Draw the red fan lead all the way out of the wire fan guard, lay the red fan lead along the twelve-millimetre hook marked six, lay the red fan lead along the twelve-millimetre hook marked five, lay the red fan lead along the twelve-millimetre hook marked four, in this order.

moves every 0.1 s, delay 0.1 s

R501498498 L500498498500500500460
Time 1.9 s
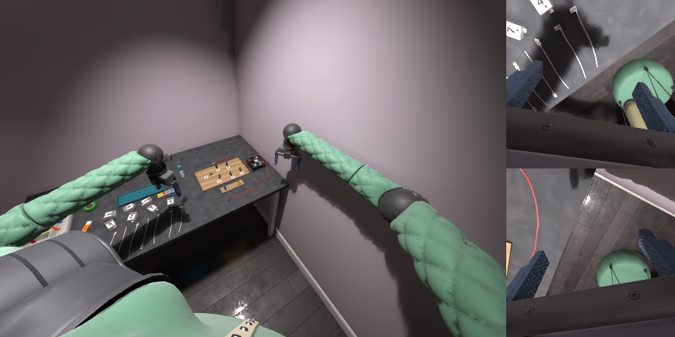C542 R547660427500600500593500462110e612606317 L401656376500600500593500462110e324608276

L505500501500500500460
L513504504500501500460
L521508508500502500460
L527511510500503500469e504484537
L530512511501503500500e505480541
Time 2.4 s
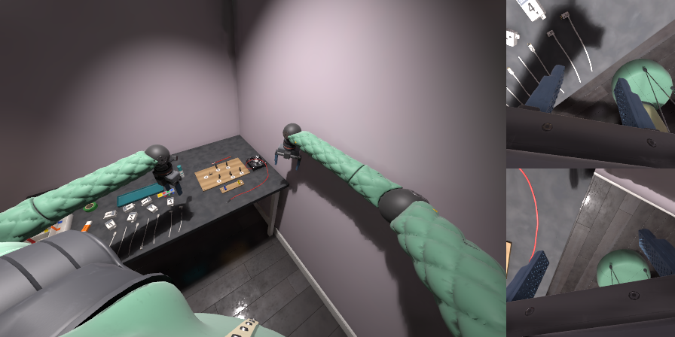C542 R547660427500600500593500462110e612606317 L409660380500600499592500460041e325604285

L529511511501503500500e508488538
L528511510e512498535
L527511510500502499500
L529512511500503499500
L534514513500503499500
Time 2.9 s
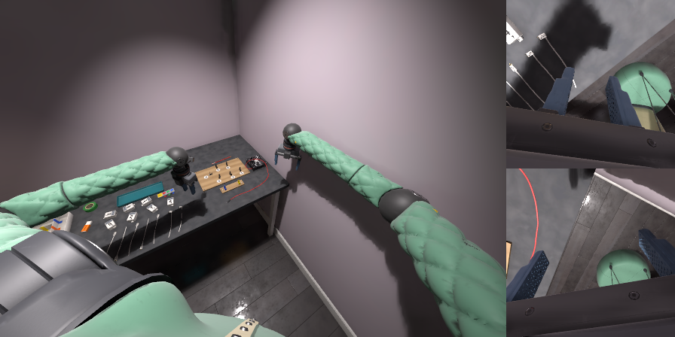C542 R547660426500600500593500462110e612606316 L423668386500600499590500456039e331605300

L539516515501504500500
L541517517501504500500
L544518517501504500500
L543518517500504500500
L544519517500504500500
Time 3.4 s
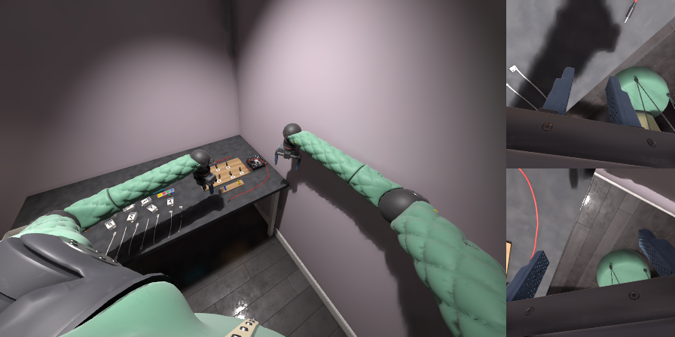C542 R547660426500600500592500462110e612606316 L445678396499600499586500449039e351628312

L542518517501504499500
L538516515501503499500
L528512511501502500500
L519507507501502500500
hold
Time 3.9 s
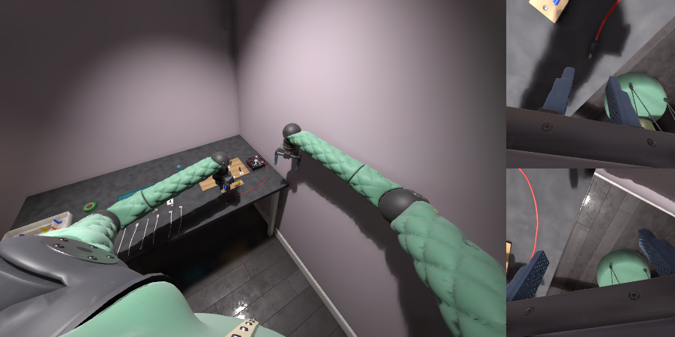C542 R547660426500600500592500462110e612606316 L462686403500600500583500445039e367639320

L502499499
hold
hold
hold
hold
L500497498
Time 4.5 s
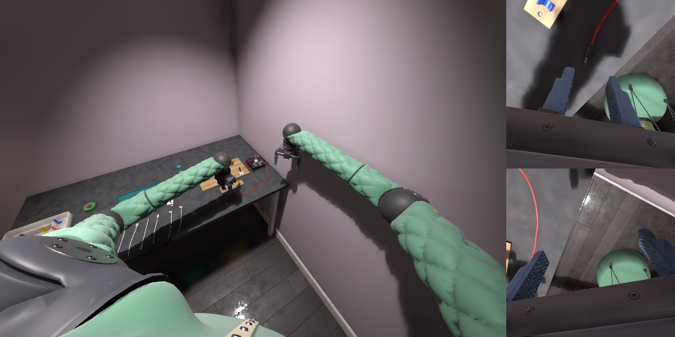C542 R547660426500600500593500462110e612606316 L463686404500600500583500444039e367639320

hold
hold
hold
L500507499500503500490
L499518499500505500500
L499530499500506500500
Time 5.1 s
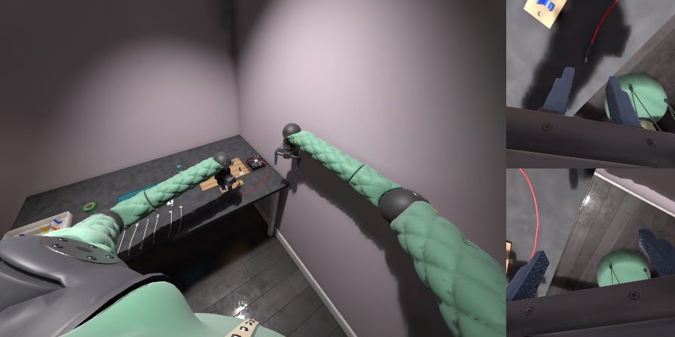C542 R547660426500600500593500462110e612606316 L462690403500600500581500441038e367640320

L499539500500506500500
L500540499500504500500
L500535499
L500527499
L501518499
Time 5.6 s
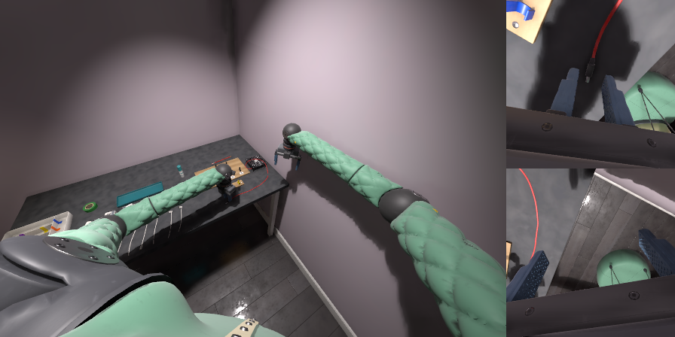C542 R547660426500600500593500462110e612606316 L462708404500600500578499437029e370645317

L501508499
L501502498
hold
L500498499500500500477
hold
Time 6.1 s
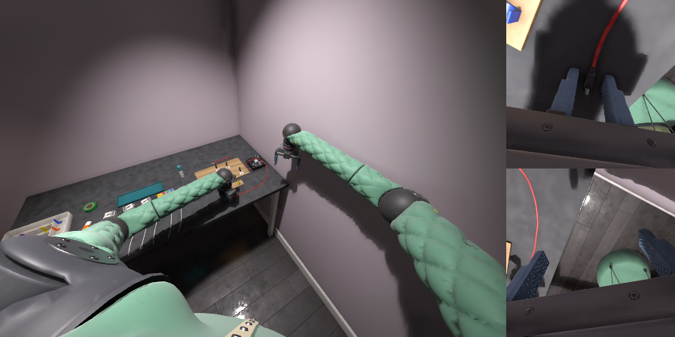C542 R547660426500600500593500462110e612606316 L462712404500600500578500437029e370645316

hold
hold
L500498499501500500497
hold
hold
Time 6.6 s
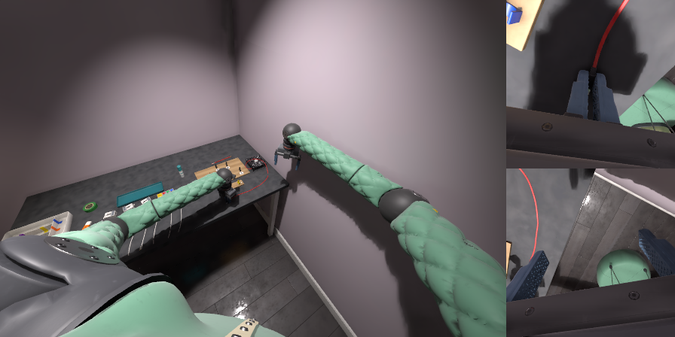C542 R547660426500600500593500462110e612606316 L462712404500600500578500437008e370645316

hold
L501498499
hold
L502498499
hold
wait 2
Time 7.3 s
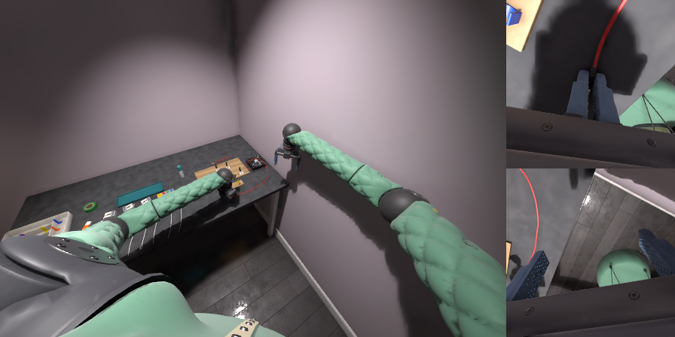C542 R547660426500600500593500462110e612606316 L462712404500600500578500437008e371646316

L500490499
L500480499
L501468499
L501458499
L501449501500501501500
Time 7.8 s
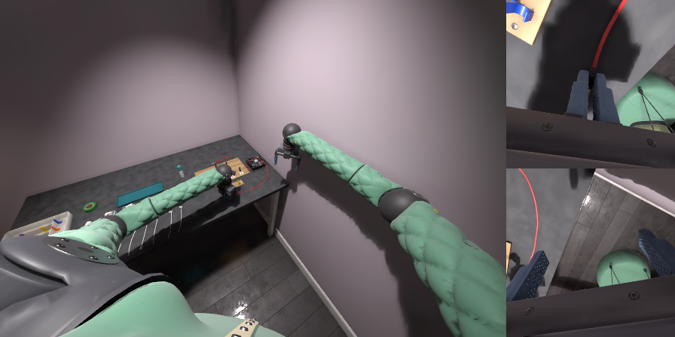C542 R547660426500600500593500462110e612606316 L463700404501600501578500437008e368642318

L502444505
L504444510500502500500
L505445513500503500500
L506447515500504500500
L507446519500504500500
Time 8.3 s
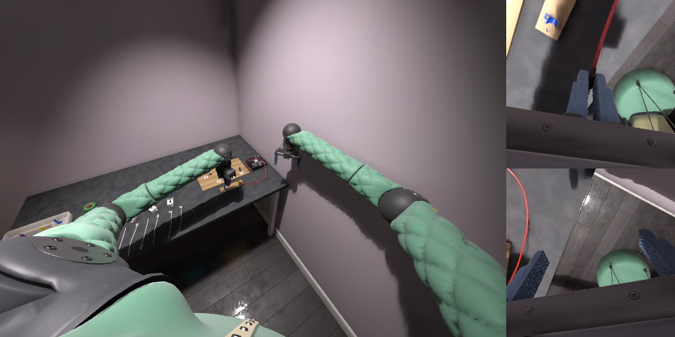C542 R547660426500600500593500462110e612606316 L465672410500600501574501433008e369634328

L508448520500504500500e512475533
L509447521500505500500e507462538
L507446521501505501500e507461536
L506446521501504500500e513470531
L506446519500504500500e512468529
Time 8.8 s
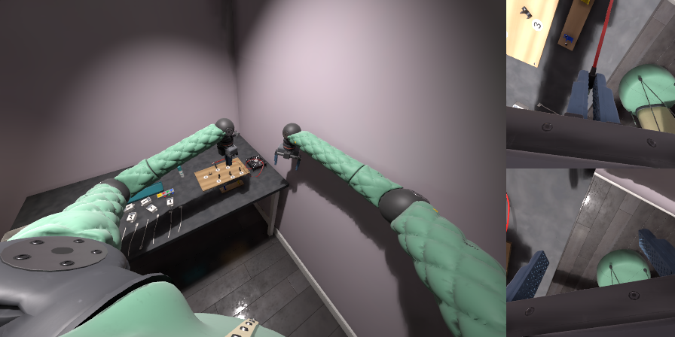C542 R547660426500600500593500462110e612606316 L468645421499600502569502427008e372617343

L504445518500504500500e512467528
L501445519501504500500e508462526
L499447518501503500500e508464523
L495446518501503500500e507462521
L492446520501503500500e508465519
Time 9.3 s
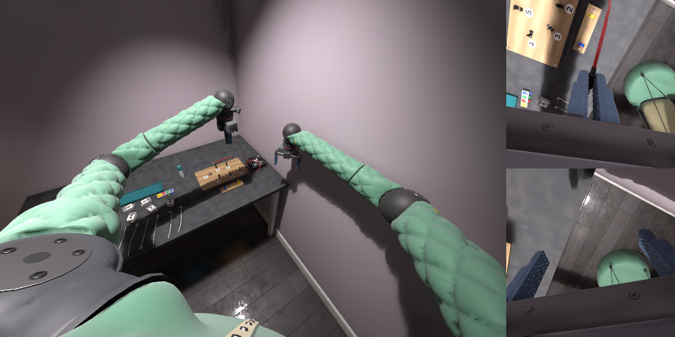C542 R547660426500600500593500462110e612606316 L468617432499600502564502423008e373597355

L490448522502503500500e507463517
L489453522502503500500e508467515
L486458523501503501500e507467513
L483466525501503501500e505466511
L478475528502503501500e503469508
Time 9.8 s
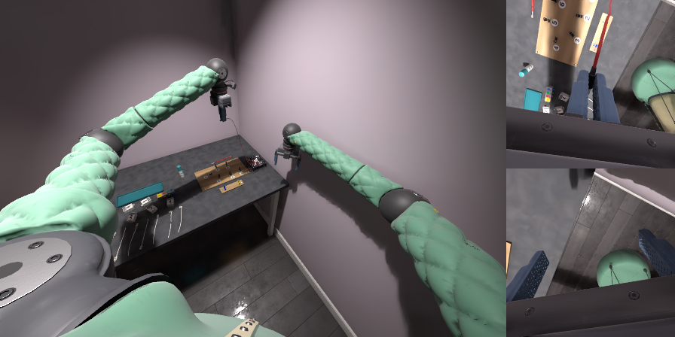C542 R547660425500600500593500462110e612606316 L461594445498600504559504420008e373577360

L473482530502503500500e505483506
L467487532501503500500e507490506
L462489533502503501500
L457490534502503501500
L456491532
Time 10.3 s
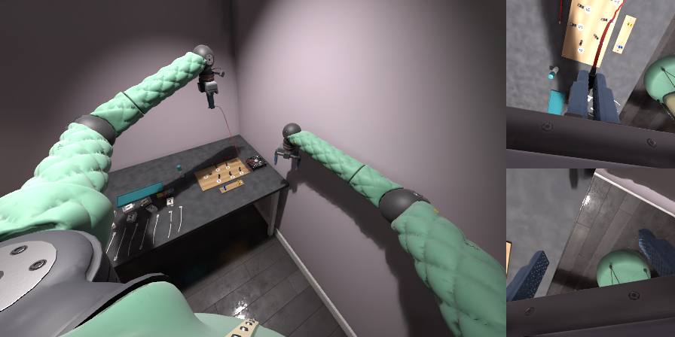C542 R547660425500600500593500462110e612606315 L442588463498600506555506416008e372569360

L455494529502502501500
L454496525502502501500
L450499522502502501500
L449502518502502501500e502496502
L449507514e501498501
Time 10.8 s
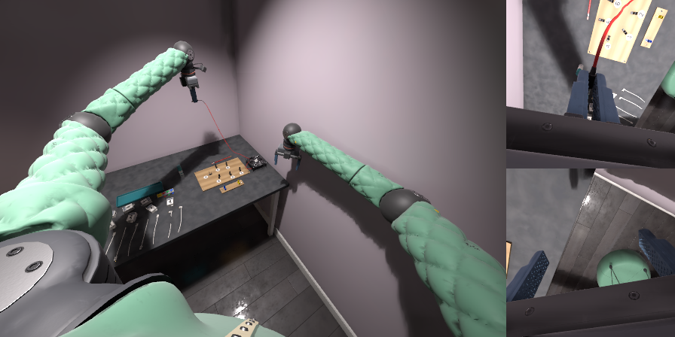C542 R547660425500600500593500462110e612606315 L417588477498600508551508415008e369566359

L449511512501501501500e502500501
L454513509501501500500
L459514506501501500500
L467512502
L473509500501501501500
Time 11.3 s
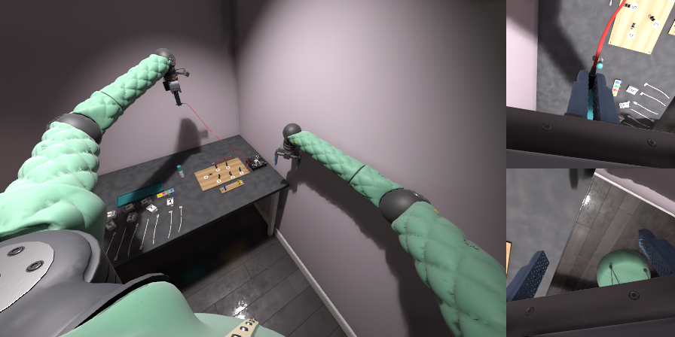C542 R547660425500600500593500462110e613606315 L393596482498600509550509414008e364567355

L480506499
L486504499
L494501498
hold
L501498498
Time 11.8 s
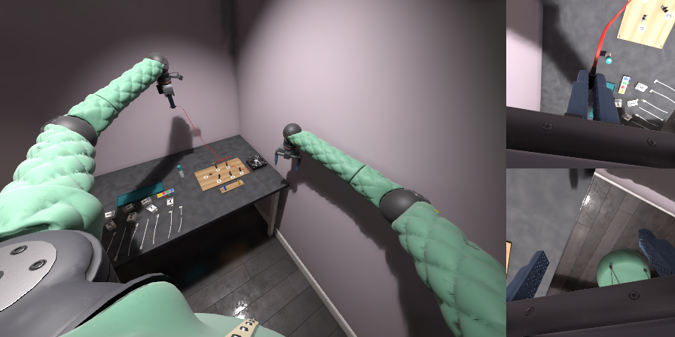C542 R547660425500600500593500462110e613606315 L387598483497599510549510413008e362567354

hold
hold
hold
hold
L501497497
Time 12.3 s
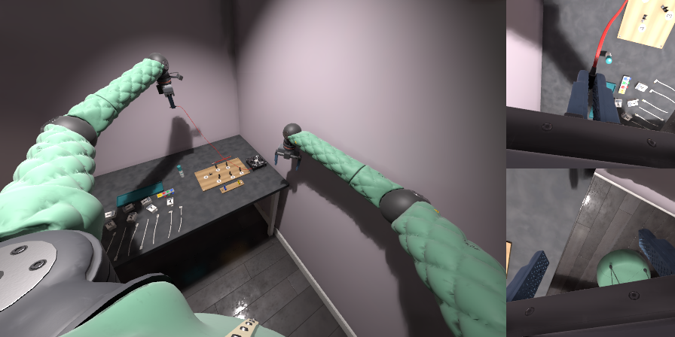C542 R547660425500600500593500462110e613606315 L387598483497599510549510413008e362567354

hold
hold
L500498498
hold
hold
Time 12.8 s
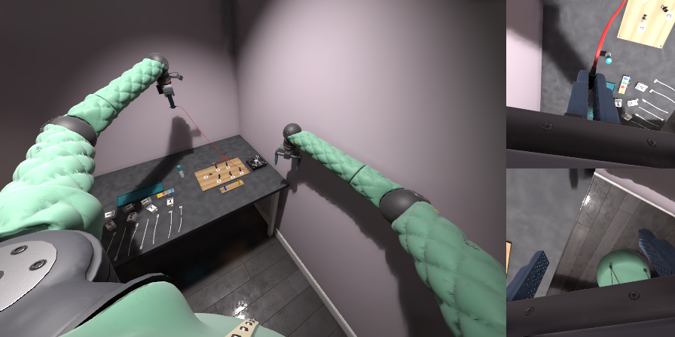C542 R547660425500600500593500462110e613606315 L386598482497599510549510413008e362567354

hold
hold
hold
hold
hold
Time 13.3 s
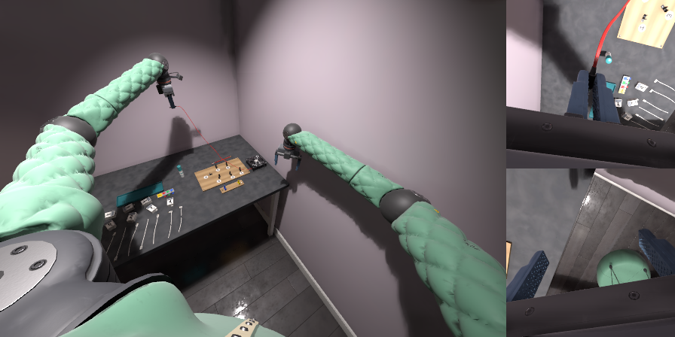C542 R547660425500600500593500462110e613606315 L386598482497599510549510413008e362567353

hold
hold
hold
hold
hold
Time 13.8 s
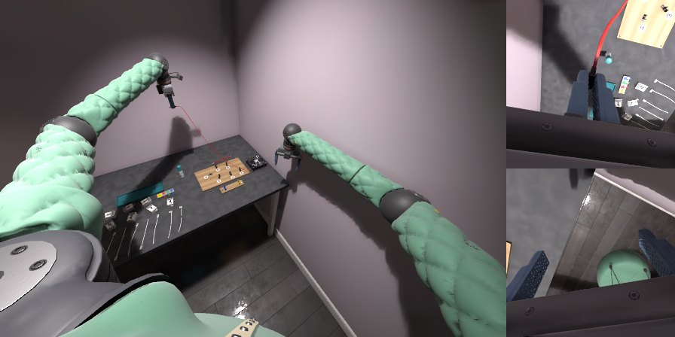C542 R547660425500600500593500462110e613606315 L386598482497599510549510413008e362567353

hold
L497502500
L493508503
L490511505
L490512506
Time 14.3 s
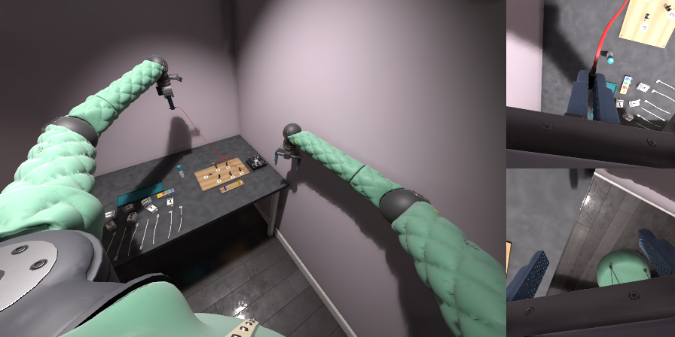C542 R547660425500600500593500462110e613606315 L384602484497600509549510413008e363568354

L490512507
L491513507
L491512506
L491511505
L490512503
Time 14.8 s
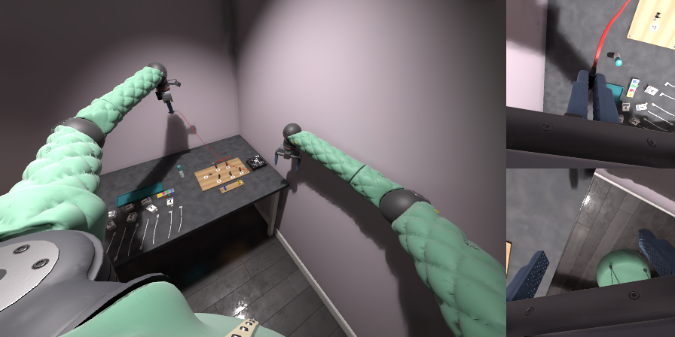C542 R547660425500600500593500462110e613606315 L378609489497600509549510413008e366570356

L489513502
L488513501
L488513499
L490511495501499500500
L492507490501498500500e505503505
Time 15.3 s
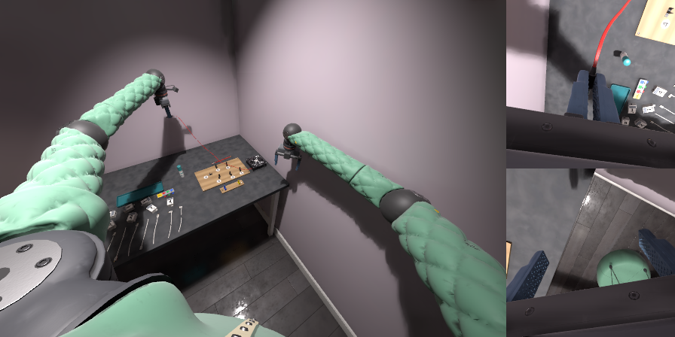C542 R547660425500600500593500462110e613606315 L371618489497599510550510414008e366572356

L496503481499495500500e498502497
L499499473499491500500
L501499467498488499500
L503498465498487498500
L506497466498487498500
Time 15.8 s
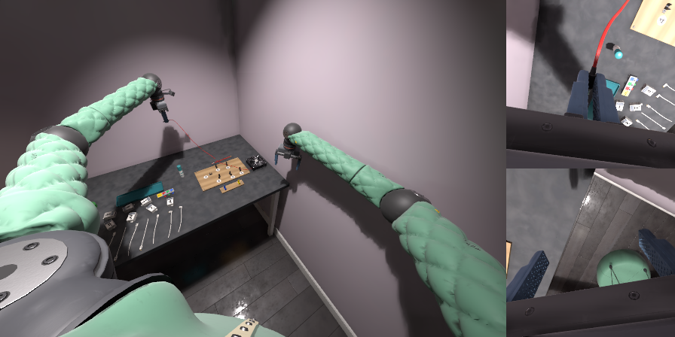C542 R547660425500600500593500462110e613606315 L371619476496600507563508423008e354572345

L509495467498488499500
L514493463497487498500
L518492460497487498500
L518493458498487498500
L515495459498487498500
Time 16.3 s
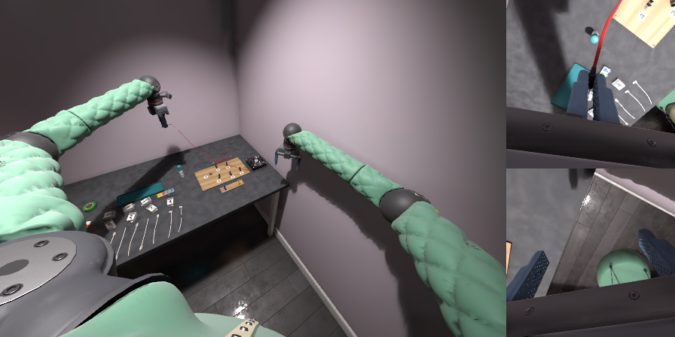C542 R547660425500600500593500462110e613606315 L378617457497600503579504439008e342570333

L511500463498488498500
L508504469498491498500
L505506477499494498500
L502505484499496499500
L501501491499497499500
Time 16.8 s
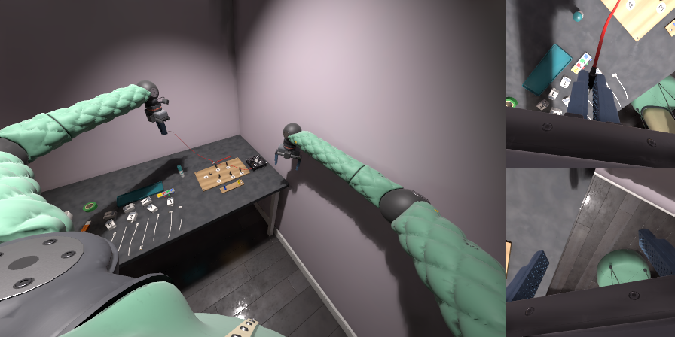C542 R548660426500600500593500462110e613606316 L382619444499600501588501452008e335566324

hold
L501498498
hold
hold
hold
L497502495
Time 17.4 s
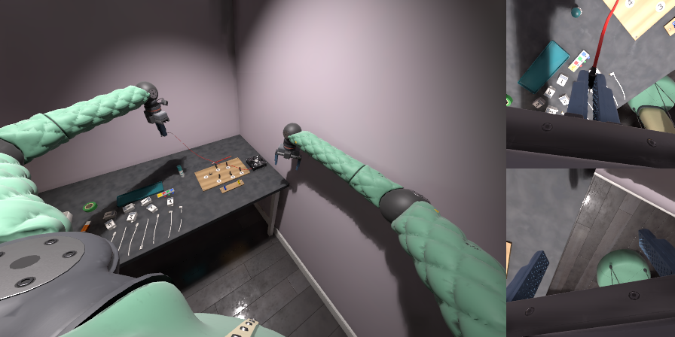C542 R548660426500600500593500462110e613606316 L382620443500600500588500453008e334566324

L494507492
L491511490
L489512491
L488513494
L489514498
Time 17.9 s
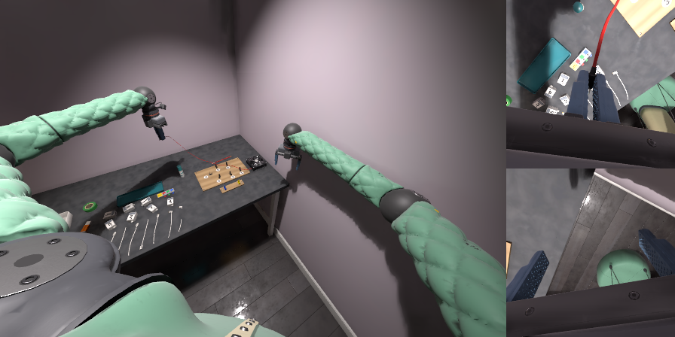C542 R548660426500600500592500462110e613606316 L378625440500600500588500453008e332565320

L489513501
L489512502
L489511502
L489511502
L491512500
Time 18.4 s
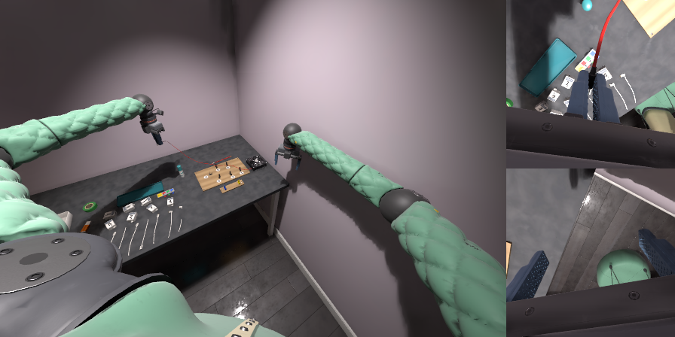C542 R548660426500600500593500462110e613606316 L371633441500600500588500453008e332566319

L492514498
L491516496
L492515494
L494511491
L497506489501499501500
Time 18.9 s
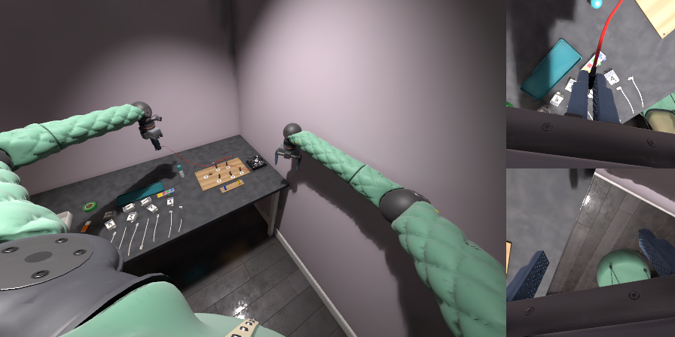C542 R548660426500600500593500462110e613606316 L367642440500600500588500453008e331566318

L504500488501495501500
L512495486500492501500
L519494485500489501500
L522494484501487501500
L524494482501486502500
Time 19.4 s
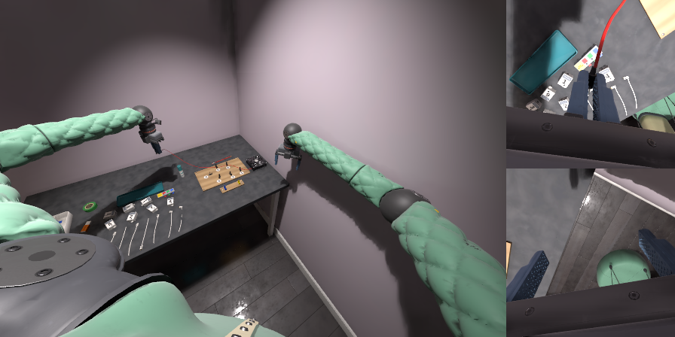C542 R548660426500600500593500462110e613606316 L372642434498600501594502465008e329563315

L525493481500486502500
L529494480500485502500
L531495480500485501500
L535495481500484501500
L537495482500485502500e509510515
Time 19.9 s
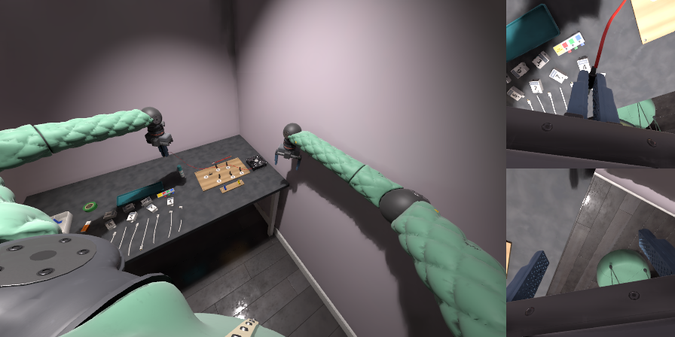C542 R548660426500600500593500462110e613606316 L386640424495600500600505492008e328563314

L540495482500485502500e510510516
L541495482500485502500
L542496482500486502500
L543496484500487501500
L543496487499487501500
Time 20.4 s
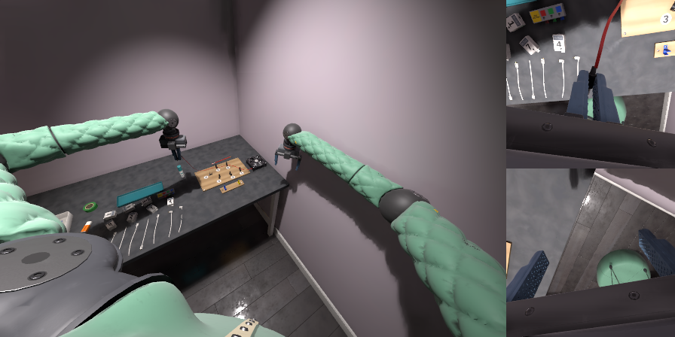C542 R547660426500600500593500462110e612606316 L407639416491600499598509519008e332567320

L544497489499488501500
L544496491499488501500
L545496493499488501500
L544496496499489502500
L543496498500490502500e529519531
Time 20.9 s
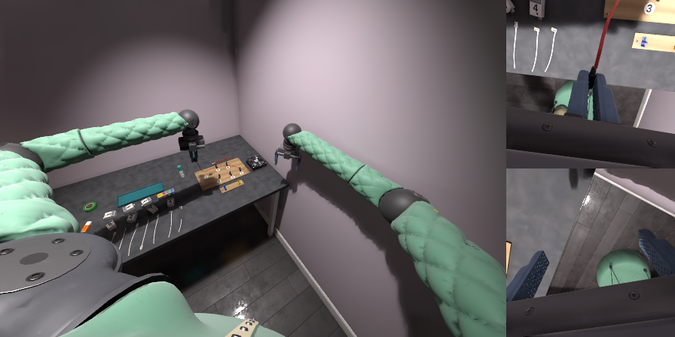C542 R547660426500600500593500462110e612606316 L430638411489599495591512540008e342577332

L537497499500491501500e527516527
L529496500500492500500
L522497500499494500500
R500498498 L515497500500496501500
L508498499
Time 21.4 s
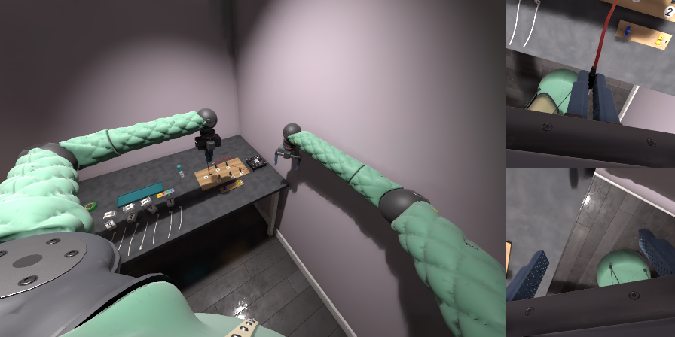C542 R547660426500600500592500462110e612606316 L446637412488599492584514553008e351582341

L503498499
hold
hold
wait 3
L500499499
hold
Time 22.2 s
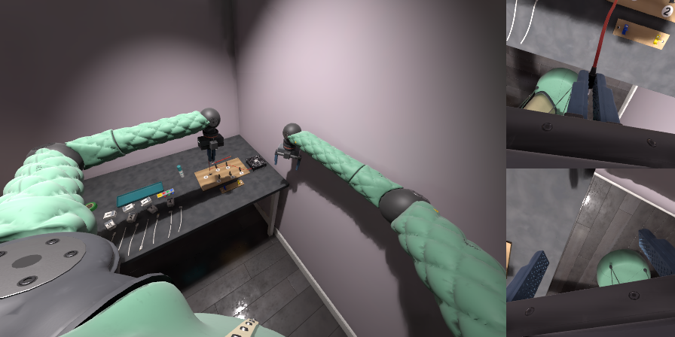C542 R547660426500600500593500462110e612606316 L447637412488599493583514553008e351582341

hold
hold
L503503495
L506509491
L506513488
L502515488
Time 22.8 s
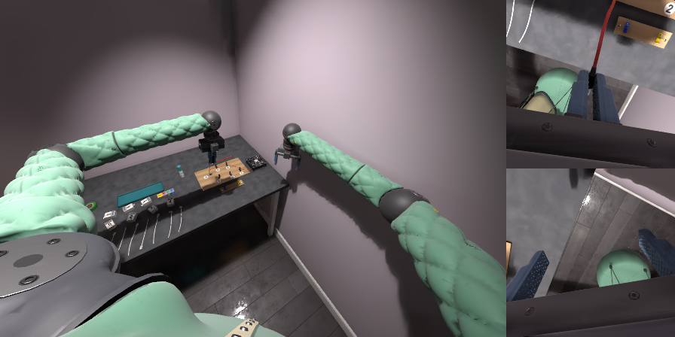C542 R547660426500600500593500462110e612606316 L449641410488599493583514553008e351584341

L496515488
L492513489
L492513489
L494513490
L498515490
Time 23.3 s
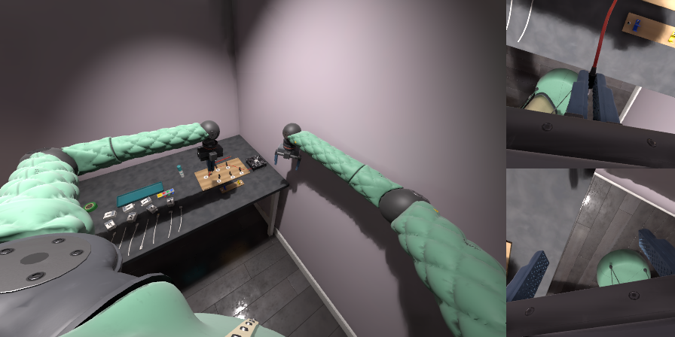C542 R547660426500600500593500462110e612606316 L446650405488599493583514553008e348584337

L502516490
L503516489
L502516488
L497513487500503499500
L493508488500506499500
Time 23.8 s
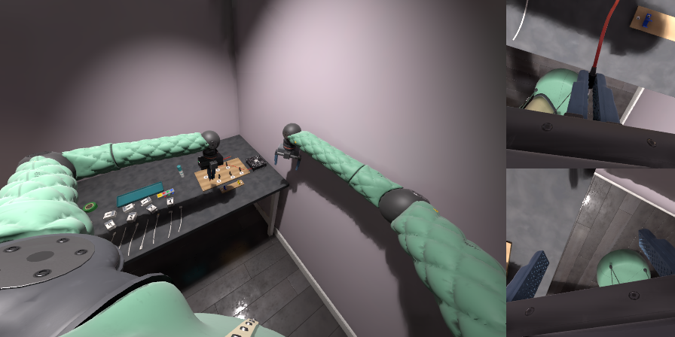C542 R547660426500600500593500462110e612606316 L446659399488599493584514552008e346586335

L490505490500509499500
L490503491501510499500
L490502492501511499500
L490502493501512499500
L490502493501512498500
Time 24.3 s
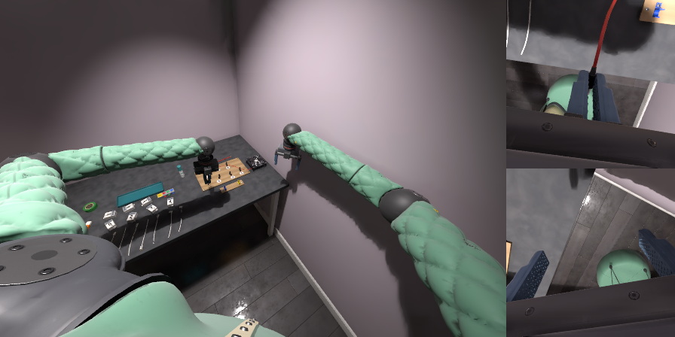C542 R547660426500600500593500462110e612606316 L440662396489599496593512535008e341583330

L490503491500512498500
L490505490500512498500
L492507488501510497500
L496511486502506495500
L501517484501504494500
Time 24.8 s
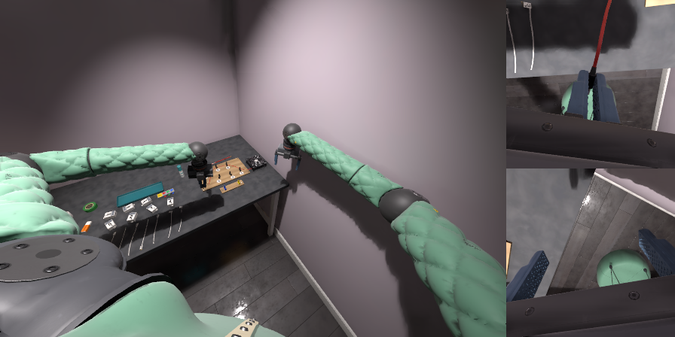C542 R547660426500600500593500462110e612606316 L436666390495600499598506518008e336578324

L502522483501503495500
L501526482501504497500
L497530479500508498500
L494532477500512499500
L489528481500515500500
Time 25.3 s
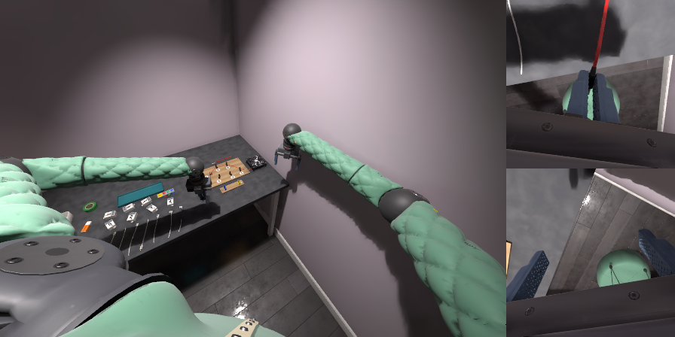C542 R547660426500600500593500462110e612606316 L435681381500600500600500505008e334579320

L487524485500516500500
L486521489500514500500e500500500
L487521492500513500500
L489524494501512500500
L491529493500511500500
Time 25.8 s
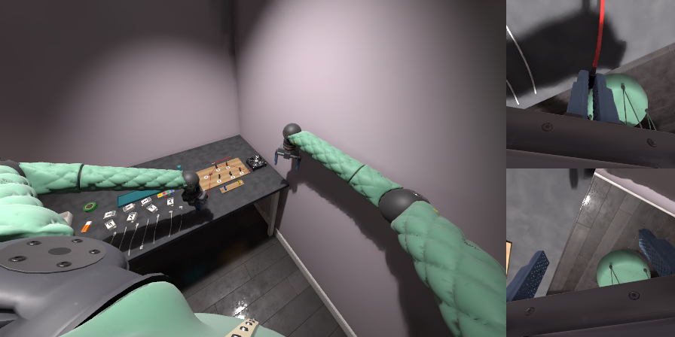C542 R547660426500600500593500462110e612606316 L428695376500600500598500479008e332579319

L493527495500510500500
L495523497500510500500
L496518500501510500500
L497515501501510500500
L496513501500510500500
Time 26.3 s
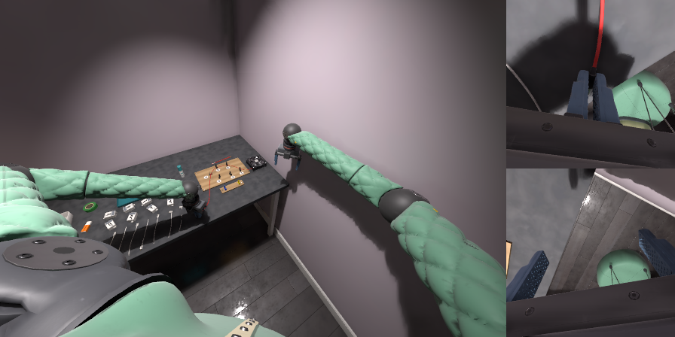C542 R547660426500600500593500462110e612606316 L425708375500600500592500461008e334584319

L497510501500509500500
L497507501500508500500
L498504501500507500500
L499502501501506500500
L500501501501505501500
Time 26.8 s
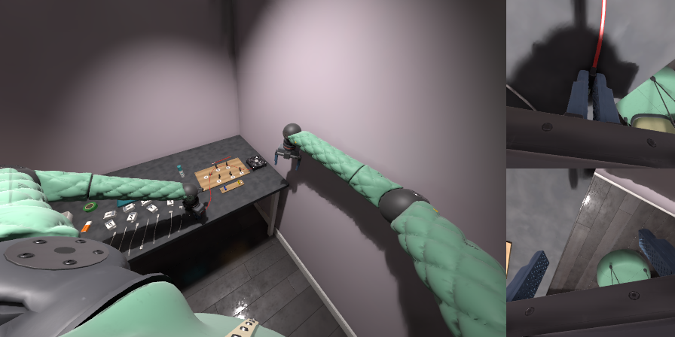C542 R547660426500600500593500462110e612606316 L423712376500600500585500448008e335585320

L500500500500503501500
hold
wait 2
L500498498500500500527
hold
hold
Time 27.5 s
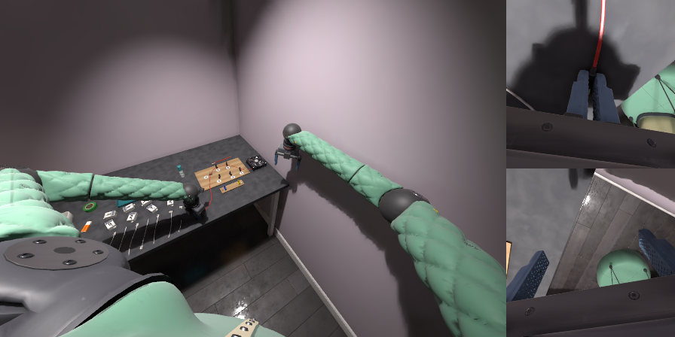C542 R547660426500600500593500462110e612606316 L423712377500600500584500446008e335586320

L501498499
hold
hold
L500494499
L500486499
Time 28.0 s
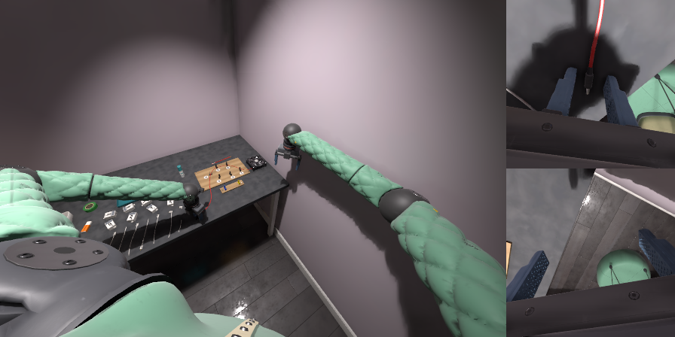C542 R547660426500600500593500462110e612606316 L423712377500600500584500446035e335585320

L500474498
L500462498
L498453499
L495451497
L491452495
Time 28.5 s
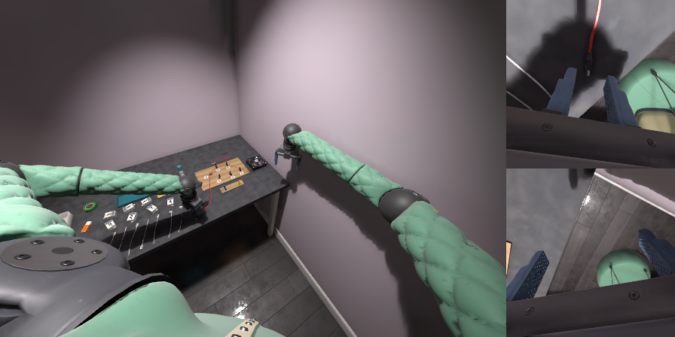C542 R547660426500600500593500462110e612606316 L423695376500600500584500446035e330575316

L487453494
L487461494
L489471495
L494483496
L498492498
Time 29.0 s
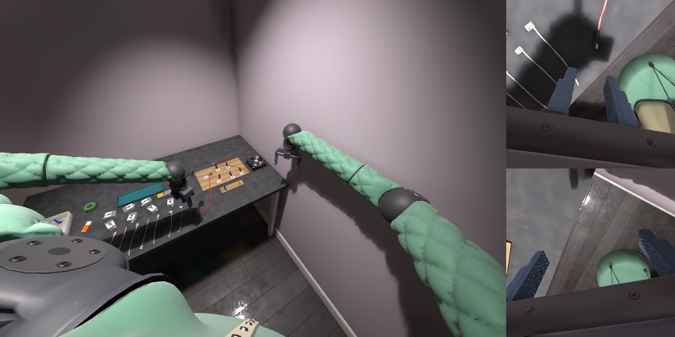C542 R547660426500600500593500462110e612606317 L416675374500600500584500446035e325562309

hold
hold
hold
hold
hold
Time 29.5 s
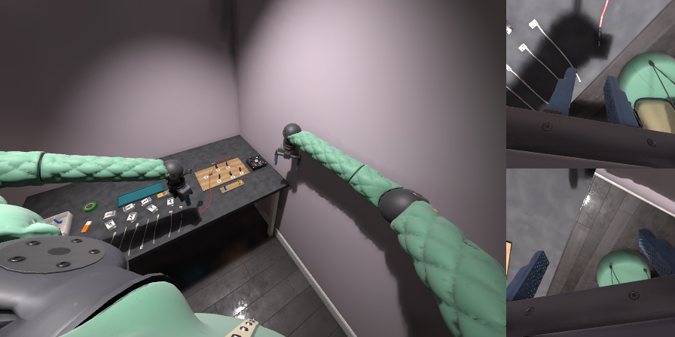C542 R547660426500600500593500462110e612606316 L416675374500600500584500446035e325561308

hold
hold
hold
hold
hold
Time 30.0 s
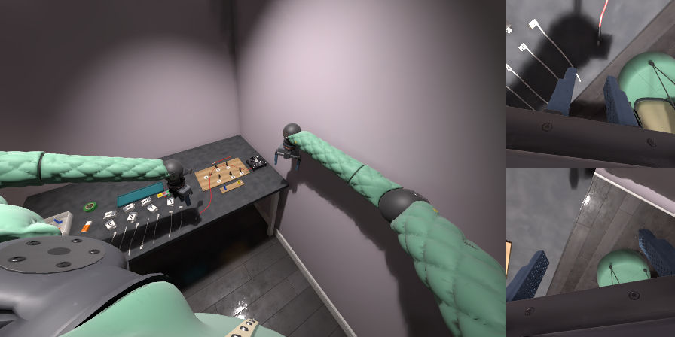C542 R547660426500600500593500462110e612606316 L416675374500600500584500446035e325562308

hold
hold
hold
hold
hold
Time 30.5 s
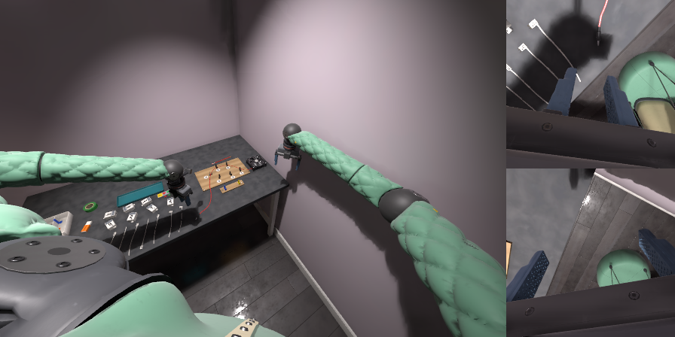C542 R547660426500600500593500462110e612606316 L416675374500600500584500446035e325562308

hold
hold
hold
hold
hold
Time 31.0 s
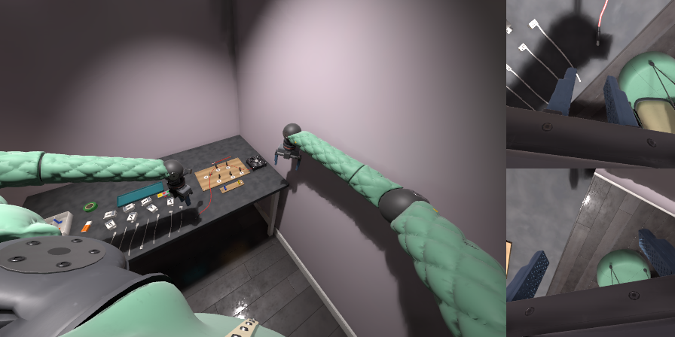C542 R547660426500600500593500462110e612606316 L416675374500600500584500446035e325562308

hold
hold
hold
hold
hold
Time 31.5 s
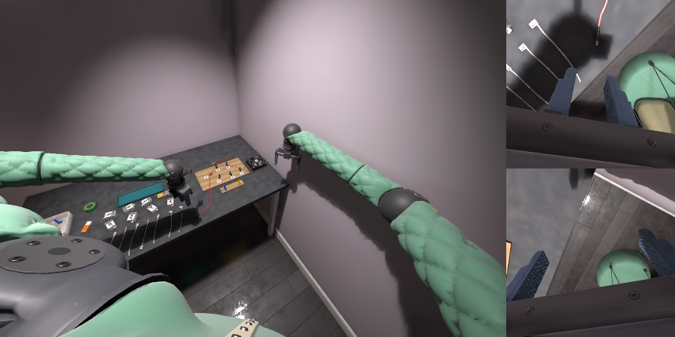C542 R547660426500600500593500462110e612606316 L416675374500600500584500446035e325562308

hold
hold
hold
hold
hold
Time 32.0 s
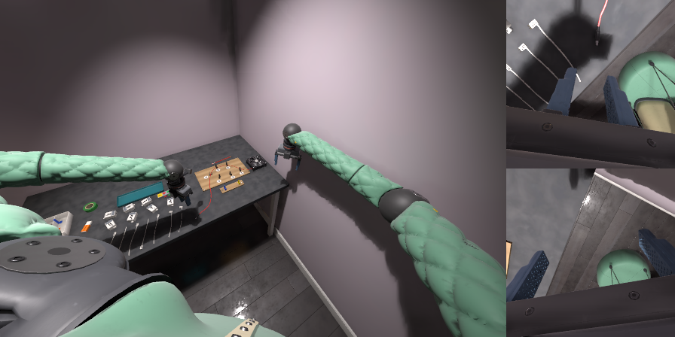C542 R547660426500600500593500462110e612606316 L416675374500600500584500446035e325562308

hold
hold
hold
hold
hold
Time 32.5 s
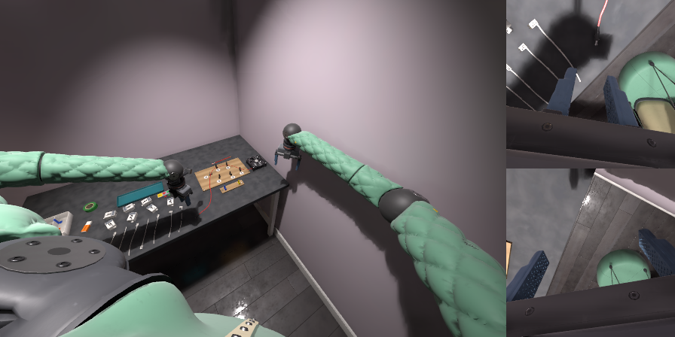C542 R547660426500600500593500462110e612606316 L416675374500600500584500446035e325562308

hold
hold
hold
hold
hold
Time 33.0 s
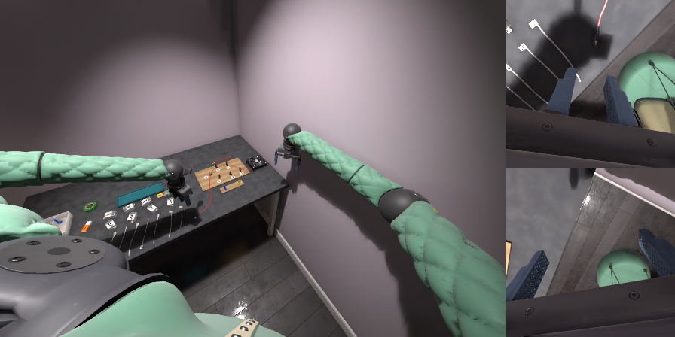C542 R547660426500600500593500462110e612606316 L416675374500600500584500446035e325562308

hold
hold
hold
hold
hold
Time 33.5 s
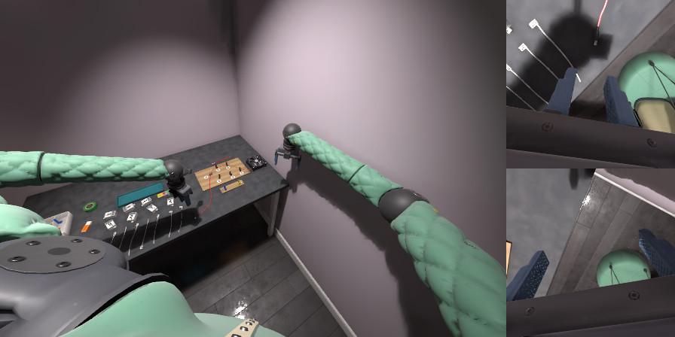C542 R547660426500600500593500462110e612606316 L416675374500600500584500446035e325562308

hold
hold
hold
hold
hold
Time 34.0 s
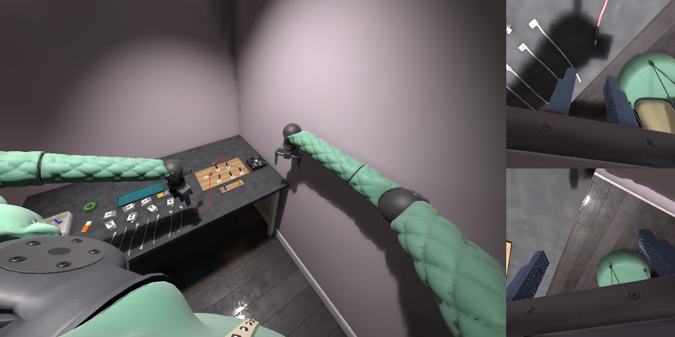C542 R547660426500600500593500462110e612606316 L416675374500600500584500446035e325562308

hold
hold
hold
hold
hold
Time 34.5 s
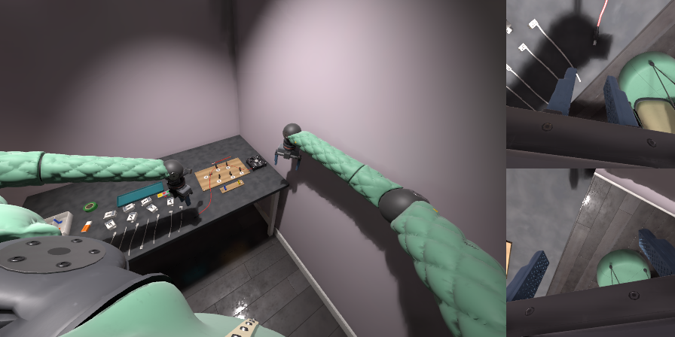C542 R547660426500600500593500462110e612606316 L416675374500600500584500446035e325562308

hold
hold
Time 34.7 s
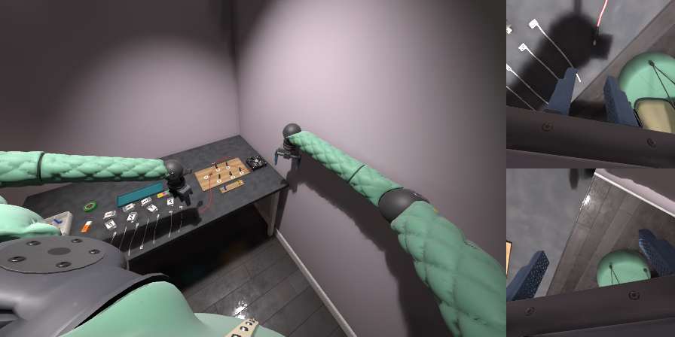C542 R547660426500600500593500462110e612606316 L416675374500600500584500446035e325562308

hold
hold
hold
hold
hold
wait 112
done
